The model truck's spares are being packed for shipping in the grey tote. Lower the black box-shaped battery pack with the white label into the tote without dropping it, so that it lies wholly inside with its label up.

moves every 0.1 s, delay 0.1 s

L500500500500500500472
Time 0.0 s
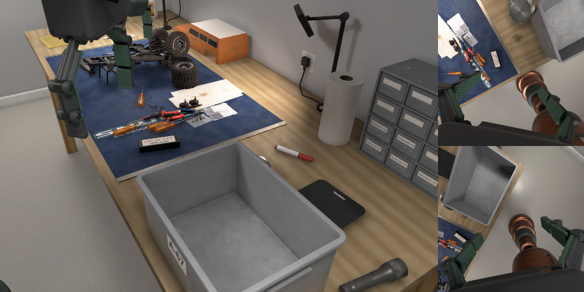C535 R459569375500600500476500403138e396518317 L450587486500600500476500403138e374537532

L500507503500499500500
R499500500 L500518508500497500500
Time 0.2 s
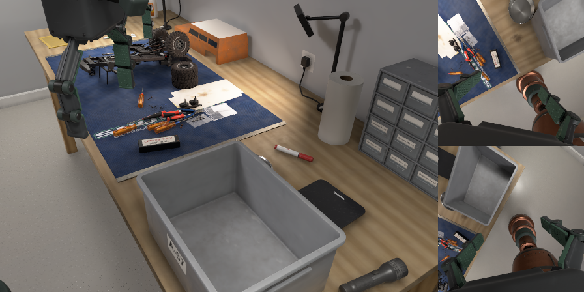C535 R460569375500600500476500403138e396518317 L450587486500600500476500403136e374537532

L501533515500494500500
L501545520500492500500
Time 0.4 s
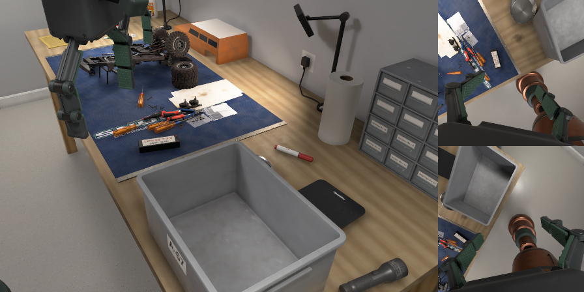C535 R459569375500600500476500403138e396518317 L450591488500600500478500402121e374537533

L502554524500490500500
L502558526500490500500
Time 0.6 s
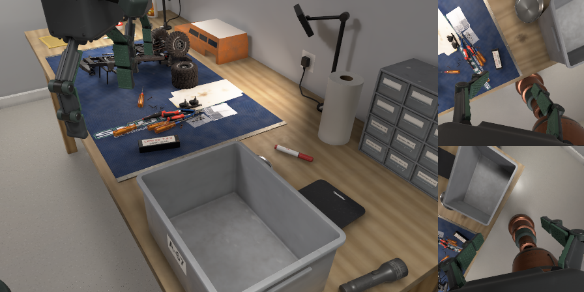C535 R459569375500600500476500403138e396518317 L450599492499600500483500401110e372539534

L502560527500490499500
L502559527500490499500
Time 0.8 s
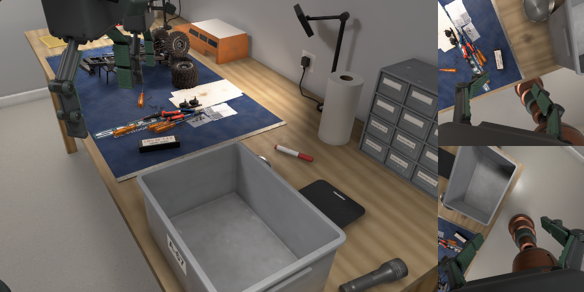C535 R459569375500600500476500403138e396518317 L451610496499600500490500401110e371541535

L502560525500489499500
L502560524500489499500
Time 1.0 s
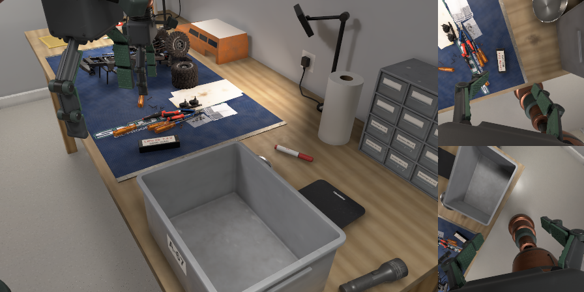C535 R459569375500600500476500403138e396518317 L451620501499600500496500400110e370542536

R500500499 L502562521500490499500
L502562519500490499500
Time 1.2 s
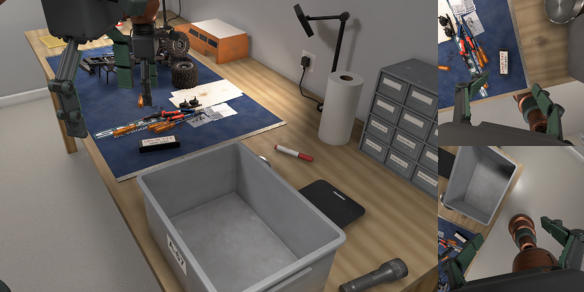C535 R459569375500600500476500403138e396518317 L452631505499600500503500400110e370543536

L502563516500490499500
L502563514501489499500
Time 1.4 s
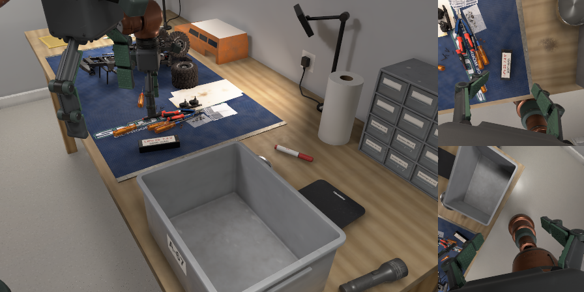C535 R459569375500600500476500403138e396518317 L452643509499600499509500400110e372544535

L501561510501490499500
L501556506500491499500
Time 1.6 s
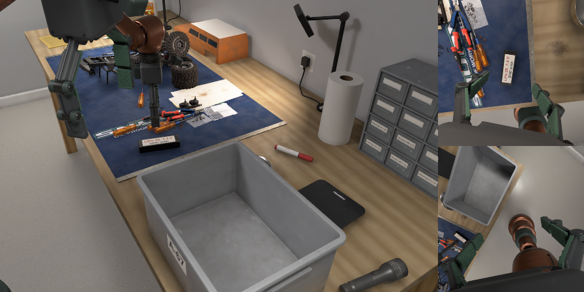C535 R459569375500600500476500403138e396518317 L452654511499600500515500401110e376545534

L500546503500493499500e523506492
L500536501500494499500
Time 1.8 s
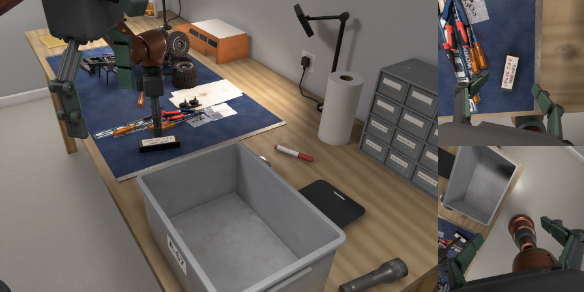C535 R460569375500600500476500403138e396518317 L452664512499600500521500402110e381546533

L500523501
L500511500500498499500
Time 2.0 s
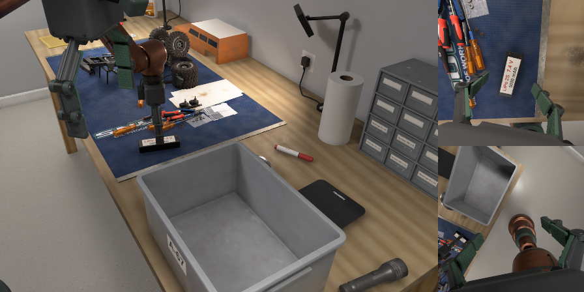C535 R460569375500600500476500403138e396518317 L452670513499600500524500403110e385547531

hold
hold
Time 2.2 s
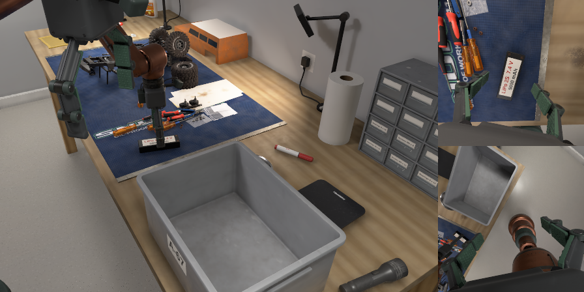C535 R460569375500600500476500403138e396518317 L452672513500600500525500403110e386548531

hold
hold
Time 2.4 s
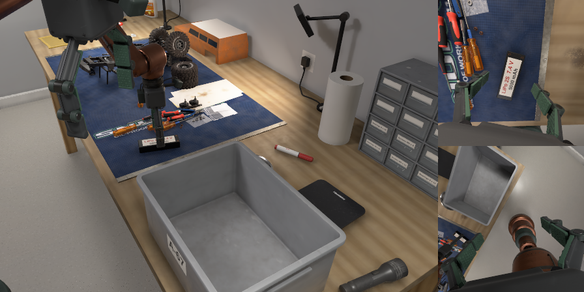C535 R459569375500600500476500403138e396518317 L452672513500600500525500403110e386548531

hold
L500507501500500500460
L499514501500500500460e506507499
L499518502500500500460e507509499
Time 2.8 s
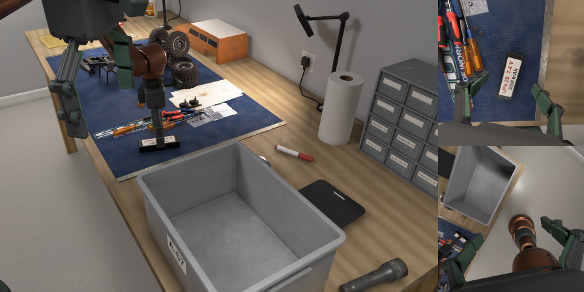C535 R459569375500600500476500403138e396518317 L452672513500600500525500403110e386548531

L500516501500500500460
L500512501500500500460
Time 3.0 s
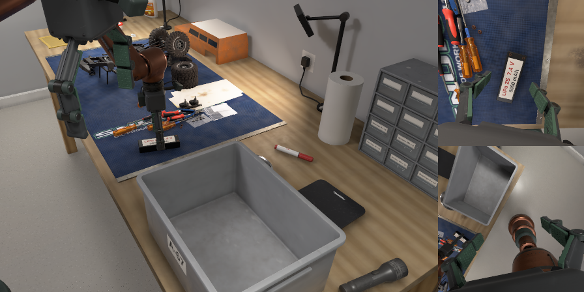C535 R459569375500600500476500403138e396518317 L452676513500600500525500403097e388549531

L500507499500500499460
L500503499500500499461
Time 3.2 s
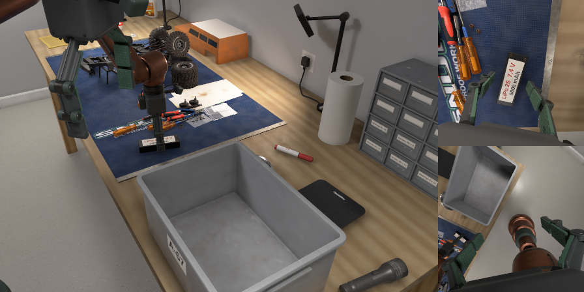C535 R460569375500600500476500403138e396518317 L452678513500600500525500403079e389551530

hold
L499500500
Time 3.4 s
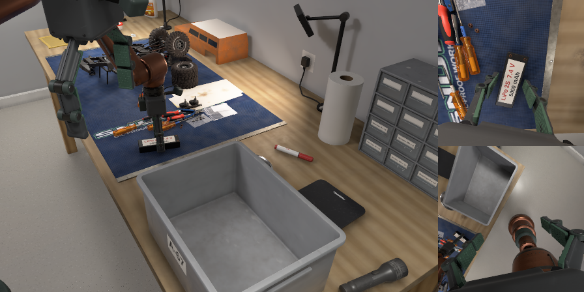C535 R459569375500600500476500403138e396518317 L452679513500600500525500403061e389551530

L499500500500500500484
hold
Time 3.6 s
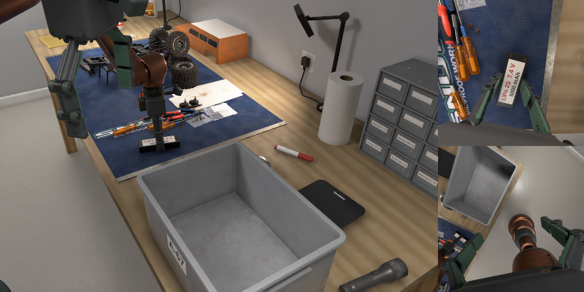C535 R459569375500600500476500403138e396518317 L452679514500600500525500403047e389551530

hold
hold
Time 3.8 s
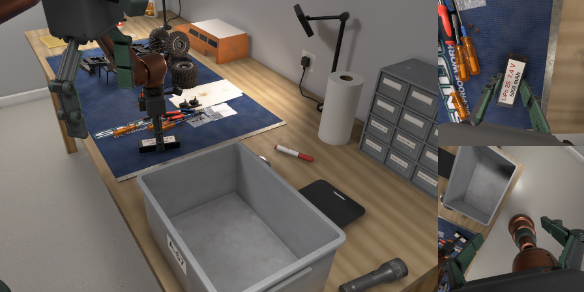C535 R459569375500600500476500403138e396518317 L452679514500600500525500403046e389551530

L499491499
L499480499
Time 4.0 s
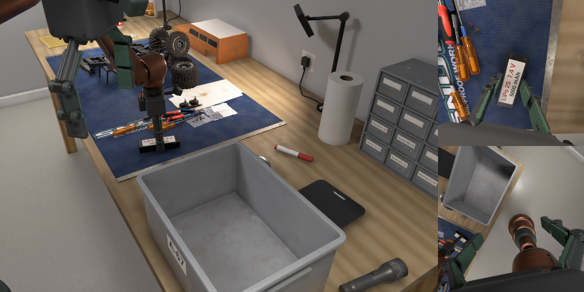C535 R459569375500600500476500403138e396518317 L452679514500600500525500403046e389551530

L501464499
L500451499
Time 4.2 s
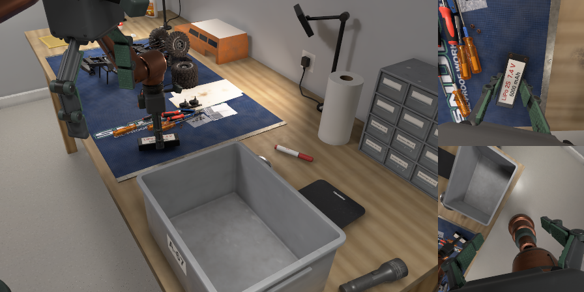C535 R460569375500600500476500403138e396518317 L452676513500600500525500403046e388550531

L501441498
L502436496500499500500
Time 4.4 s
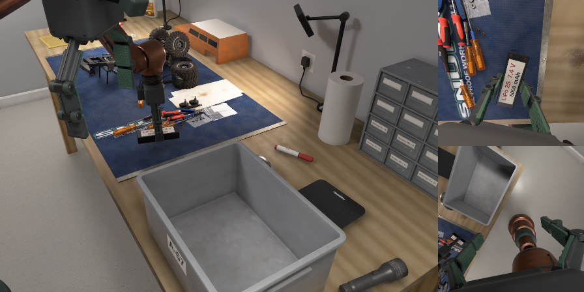C535 R460569375500600500476500403138e396518317 L452667513501600500525500403046e383548532

L504434491500497501500
L507435486500496501500
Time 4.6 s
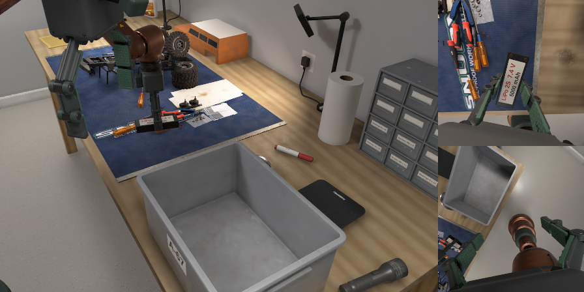C535 R459569375500600500476500403138e396518317 L453656513501600500526499403046e378546534

L511439477500496501500
L516444468500496500500
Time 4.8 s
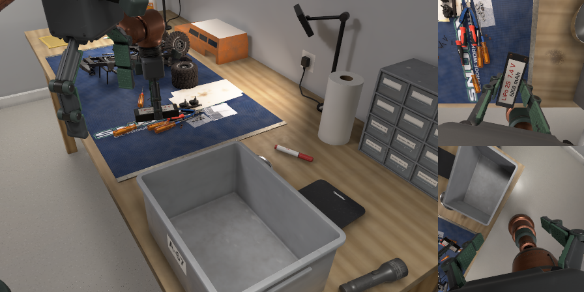C535 R459569375500600500476500403138e396518317 L454644510500600500528500404046e374544535

L521452459500496500500
L524460452500496500500e530490485
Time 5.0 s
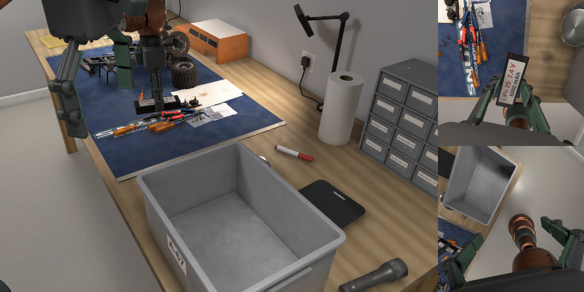C535 R459569375500600500476500403138e396518317 L457635504501600500531500405046e375543534

L527471447500496500500
L528479443500496500500
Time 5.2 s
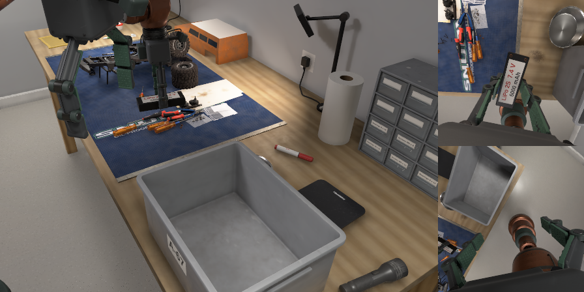C535 R459569375500600500476500403138e396518317 L461628496500600500533500406046e379542532

L529487441500496500500
L530493440500496500500
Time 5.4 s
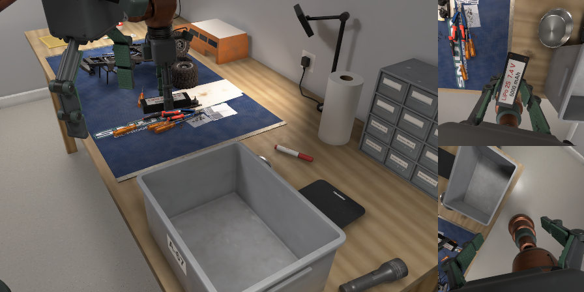C535 R459569375500600500476500403138e396518317 L466625486500600500535500406046e387540528

L530497440500496500500
L530498440500496499500e544494463
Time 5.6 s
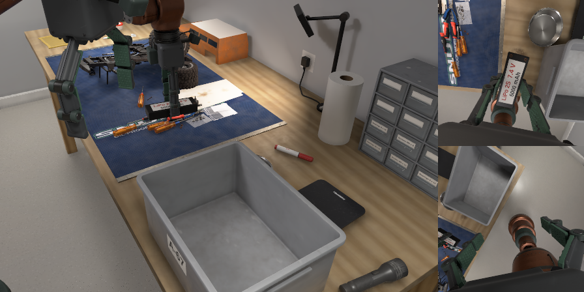C535 R459569375500600500476500403138e396518317 L472624475499600500538501407046e395539523

L530498441499496499500e542494460
L529498440499496499500
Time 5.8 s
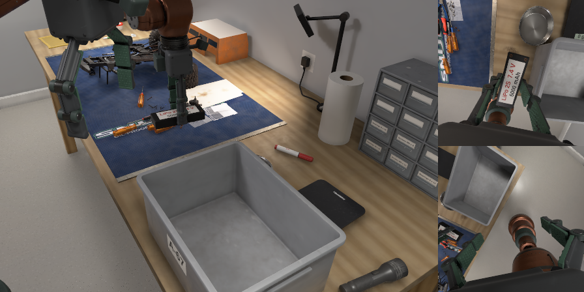C535 R460569375500600500476500403138e396518317 L477624465499600501540501408046e404538516

L529499441500496499500
L529499440500496499500
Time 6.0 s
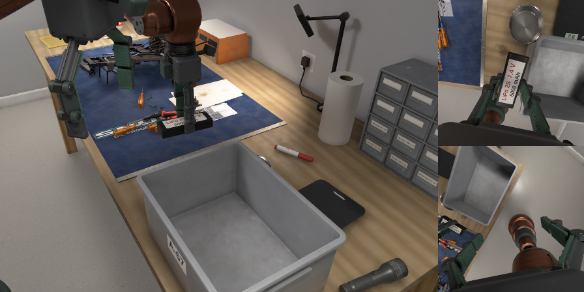C535 R459569375500600500476500403138e396518317 L482624454499600500542500409046e411537509

L530499441500496499500
L530498441500496499500e533504448
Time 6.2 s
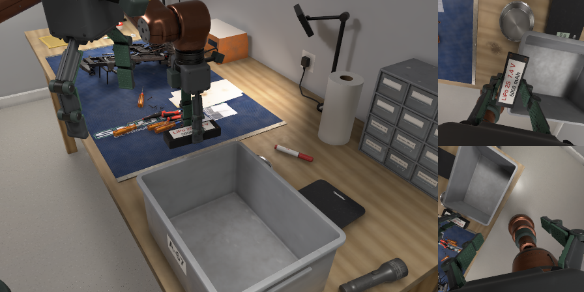C535 R460569375500600500476500403138e396518317 L488624444500600500545500411046e418537500

L530500441500496499500e530504445
L529501441499496499500e527506444
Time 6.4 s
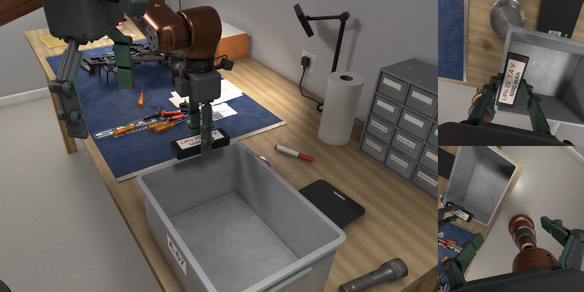C535 R460569375500600500476500403138e396518317 L493624434499600501547501412046e424538491

L526505447499497499500
L521510456500497499500
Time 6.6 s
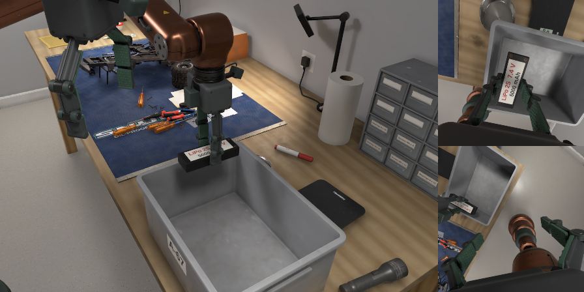C535 R460569375500600500476500403138e396518317 L498625423499600500549500413046e429539481

L515514470500498499500
L509516482500498499500
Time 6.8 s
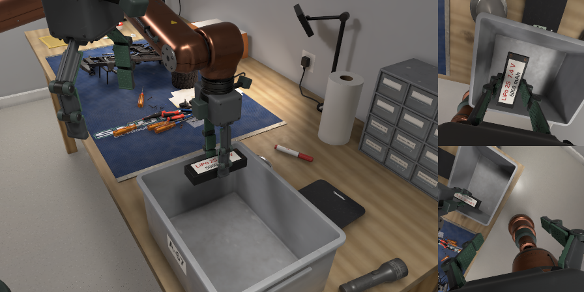C535 R460569374500600500476500403138e396518317 L502627415499600500551501414046e433542472

L504511493
hold
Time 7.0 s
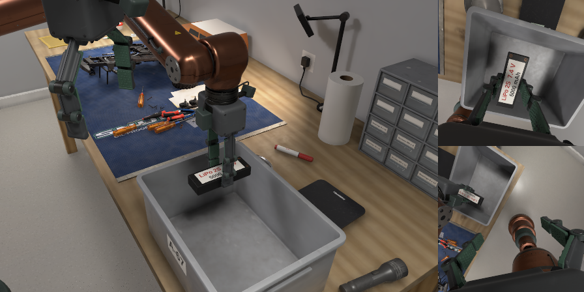C535 R460569374500600500476500403138e396518317 L504630412500600500552501414046e435544467

hold
hold
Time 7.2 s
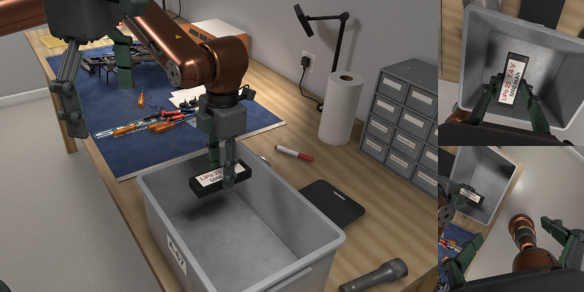C535 R460569375500600500476500403138e396518317 L504631412500600500552500414046e435545467

hold
hold
hold
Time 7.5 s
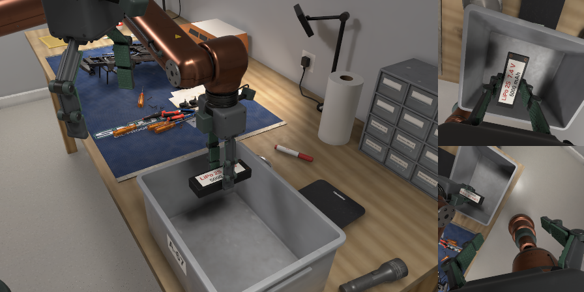C535 R460569374500600500476500403138e396518317 L504631412500600500552500414046e435545467

hold
L499498500
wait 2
L499512500
L499527500
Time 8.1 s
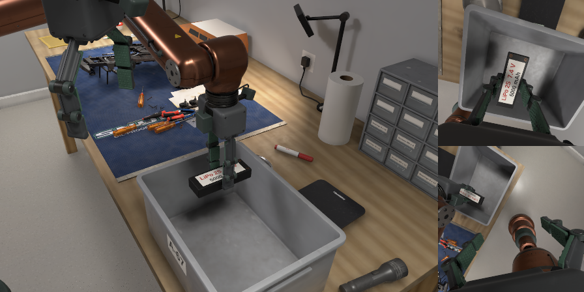C535 R460569374500600500476500403138e396518317 L504631412500600500552500414046e435545467

L499546500e506520495
L500556500
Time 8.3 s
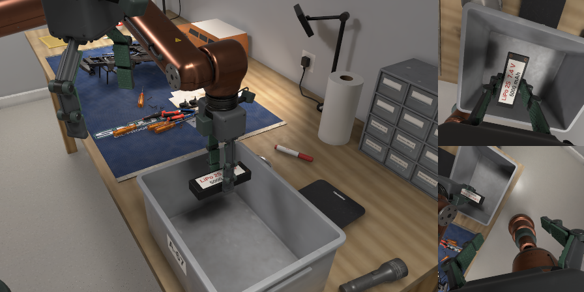C535 R459569375500600500476500403138e396518317 L504634412500600500552500414046e436547467

L500561500
L499563500
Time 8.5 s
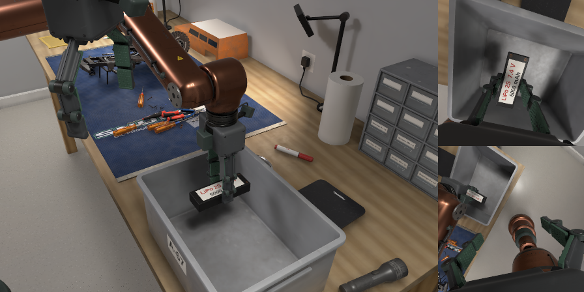C535 R460569375500600500476500403138e396518317 L504644412500600500552500414046e437551466

L499561500e505533492
L499558501e505533490
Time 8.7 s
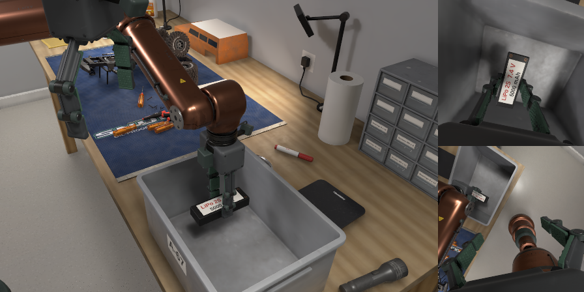C535 R460569374500600500476500403138e396518317 L504655412500600500552500414046e438557464

L499550500e503529491
L499540500e502526493
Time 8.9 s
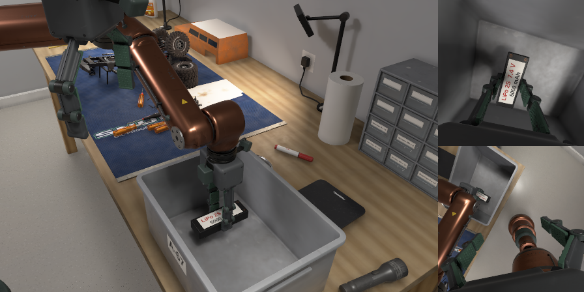C535 R460569375500600500476500403138e396518317 L504666412500600500552500414046e439563462

L500527500e501517494
L500517500
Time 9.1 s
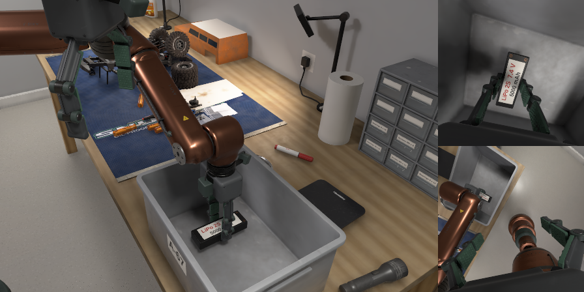C535 R460569374500600500476500403138e396518317 L504675412500600500552500414046e440569461

L500508500
L499503500
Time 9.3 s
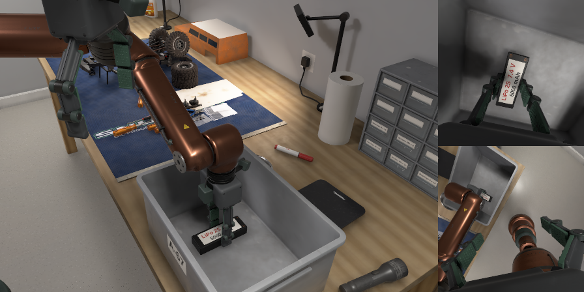C535 R460569375500600500476500403138e396518317 L504678412500600500552500414046e440571460

hold
hold
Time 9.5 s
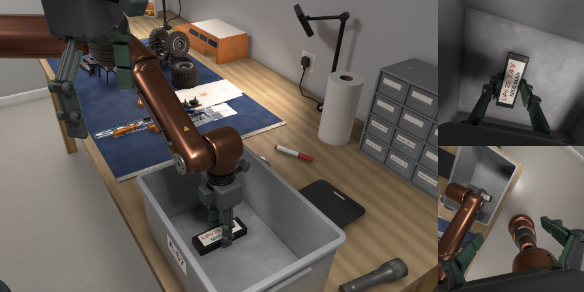C535 R459569374500600500476500403138e396518317 L504679412500600500552500414046e440572460

L499502500500500500515
hold
hold
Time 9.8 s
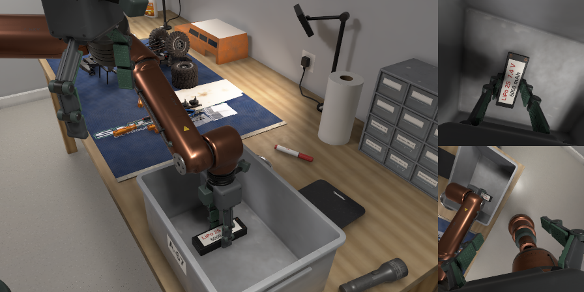C535 R459569375500600500476500403138e396518317 L504679412500600500552500414047e440572460

L500499500
hold
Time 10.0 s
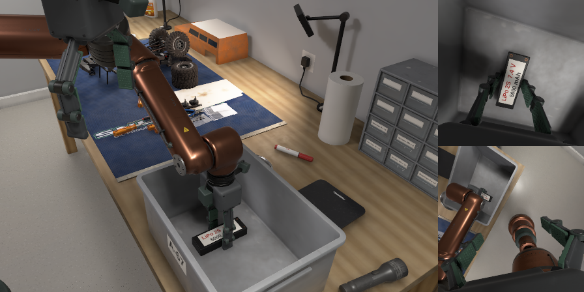C535 R460569374500600500476500403138e396518317 L504680412500600500552500414061e440572460

hold
L500493500500500500523
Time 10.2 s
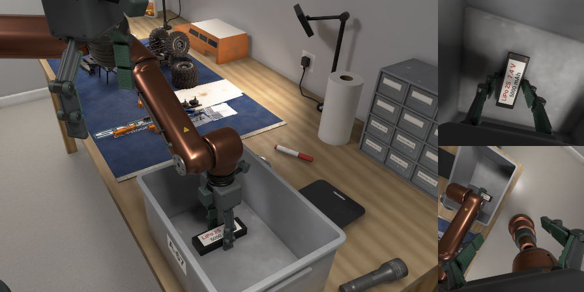C535 R459569374500600500476500403138e396518317 L504680412500600500552500414062e440572460

L500482500
L500466500
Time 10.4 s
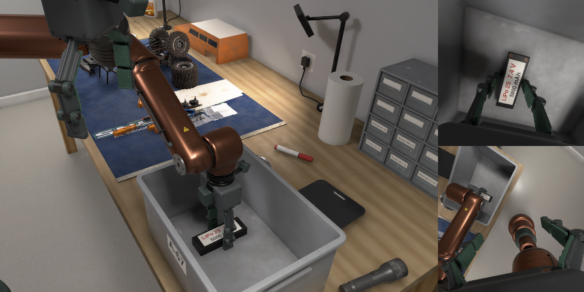C535 R459569374500600500476500403138e396518317 L504679412500600500552500414063e440572460

L499453500
L499444500e497465511
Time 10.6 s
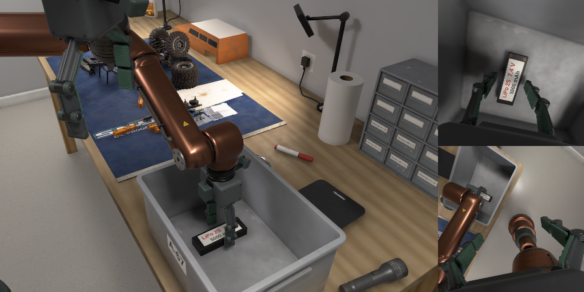C535 R460569374500600500476500403138e396518317 L504675412500600500552500414077e439569461

L499440499e495464509
L500438500e495464506
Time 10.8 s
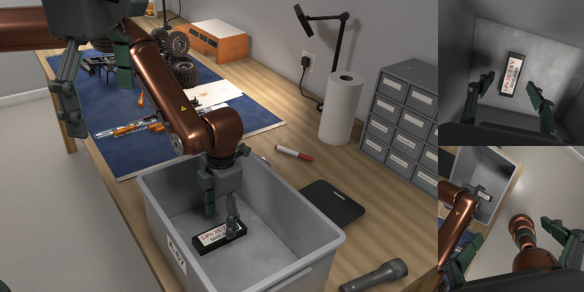C535 R459569375500600500476500403138e396518317 L504665412501600500552500414085e439563464

L500437500e494467506
L499439500e493468505
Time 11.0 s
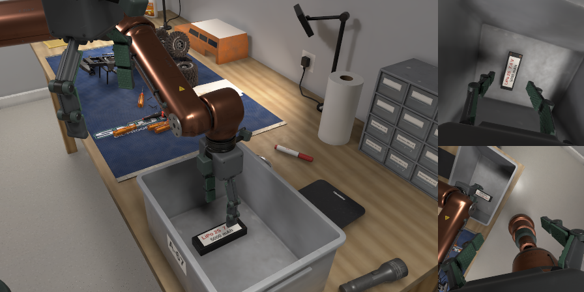C535 R459569374500600500476500403138e396518317 L504654412501600500552500414085e438556465

L499442500
L499449500
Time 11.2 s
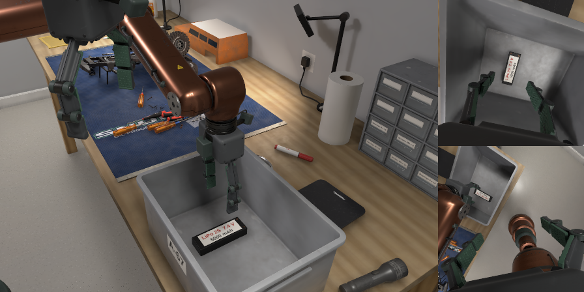C535 R460569374500600500476500403138e396518317 L504643412501600500552500414085e437550466

L500456500
L500469500
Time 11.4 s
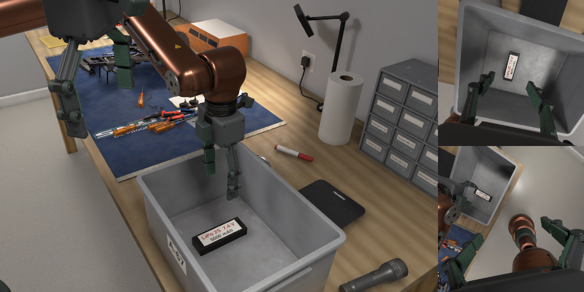C535 R459569375500600500476500403138e396518317 L504633412501600500552499414085e435546467

L500483500
hold
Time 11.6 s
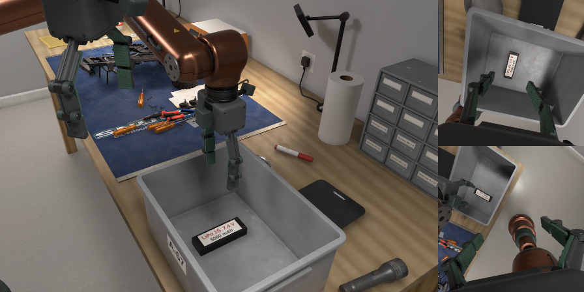C535 R459569375500600500476500403138e396518317 L504627412500600500552500414085e435543467

hold
hold
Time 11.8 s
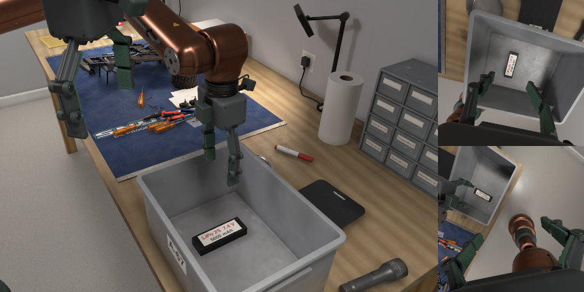C535 R459569375500600500476500403138e396518317 L504625412500600500552500414085e435543467

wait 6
L499500499
hold
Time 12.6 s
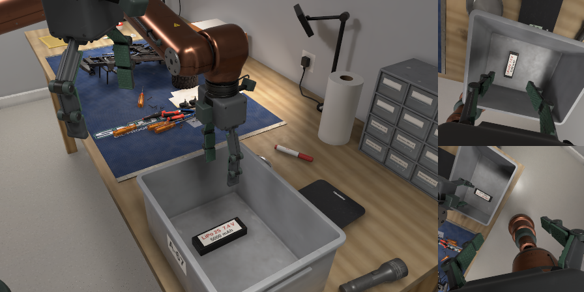C535 R459569375500600500476500403138e396518317 L504626412500600500552500414085e435543467

hold
L500500500
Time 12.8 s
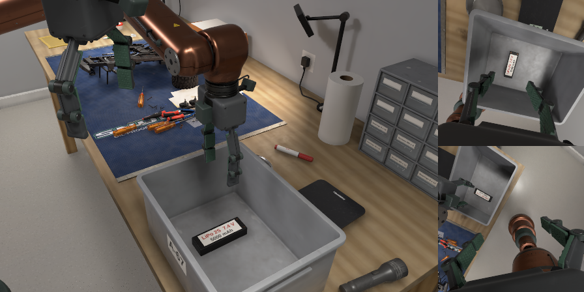C535 R459569375500600500476500403138e396518317 L504626412500600500552500414085e435543467

hold
hold
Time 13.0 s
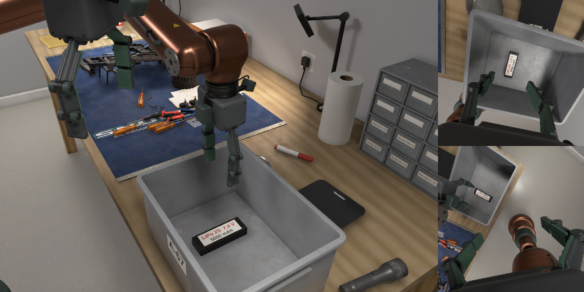C535 R459569374500600500476500403138e396518317 L504626412500600500552500414085e435543467

hold
hold
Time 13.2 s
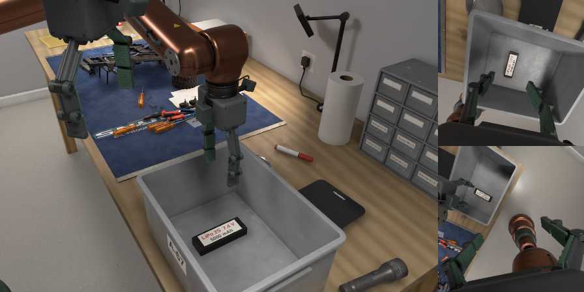C535 R459569375500600500476500403138e396518317 L504626412500600500552500414085e435543467

hold
hold
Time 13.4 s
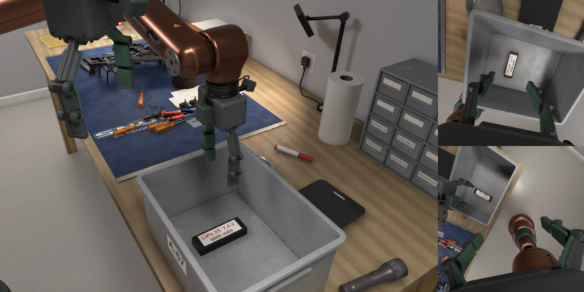C535 R459569374500600500476500403138e396518317 L504626412500600500552500414085e435543467

done
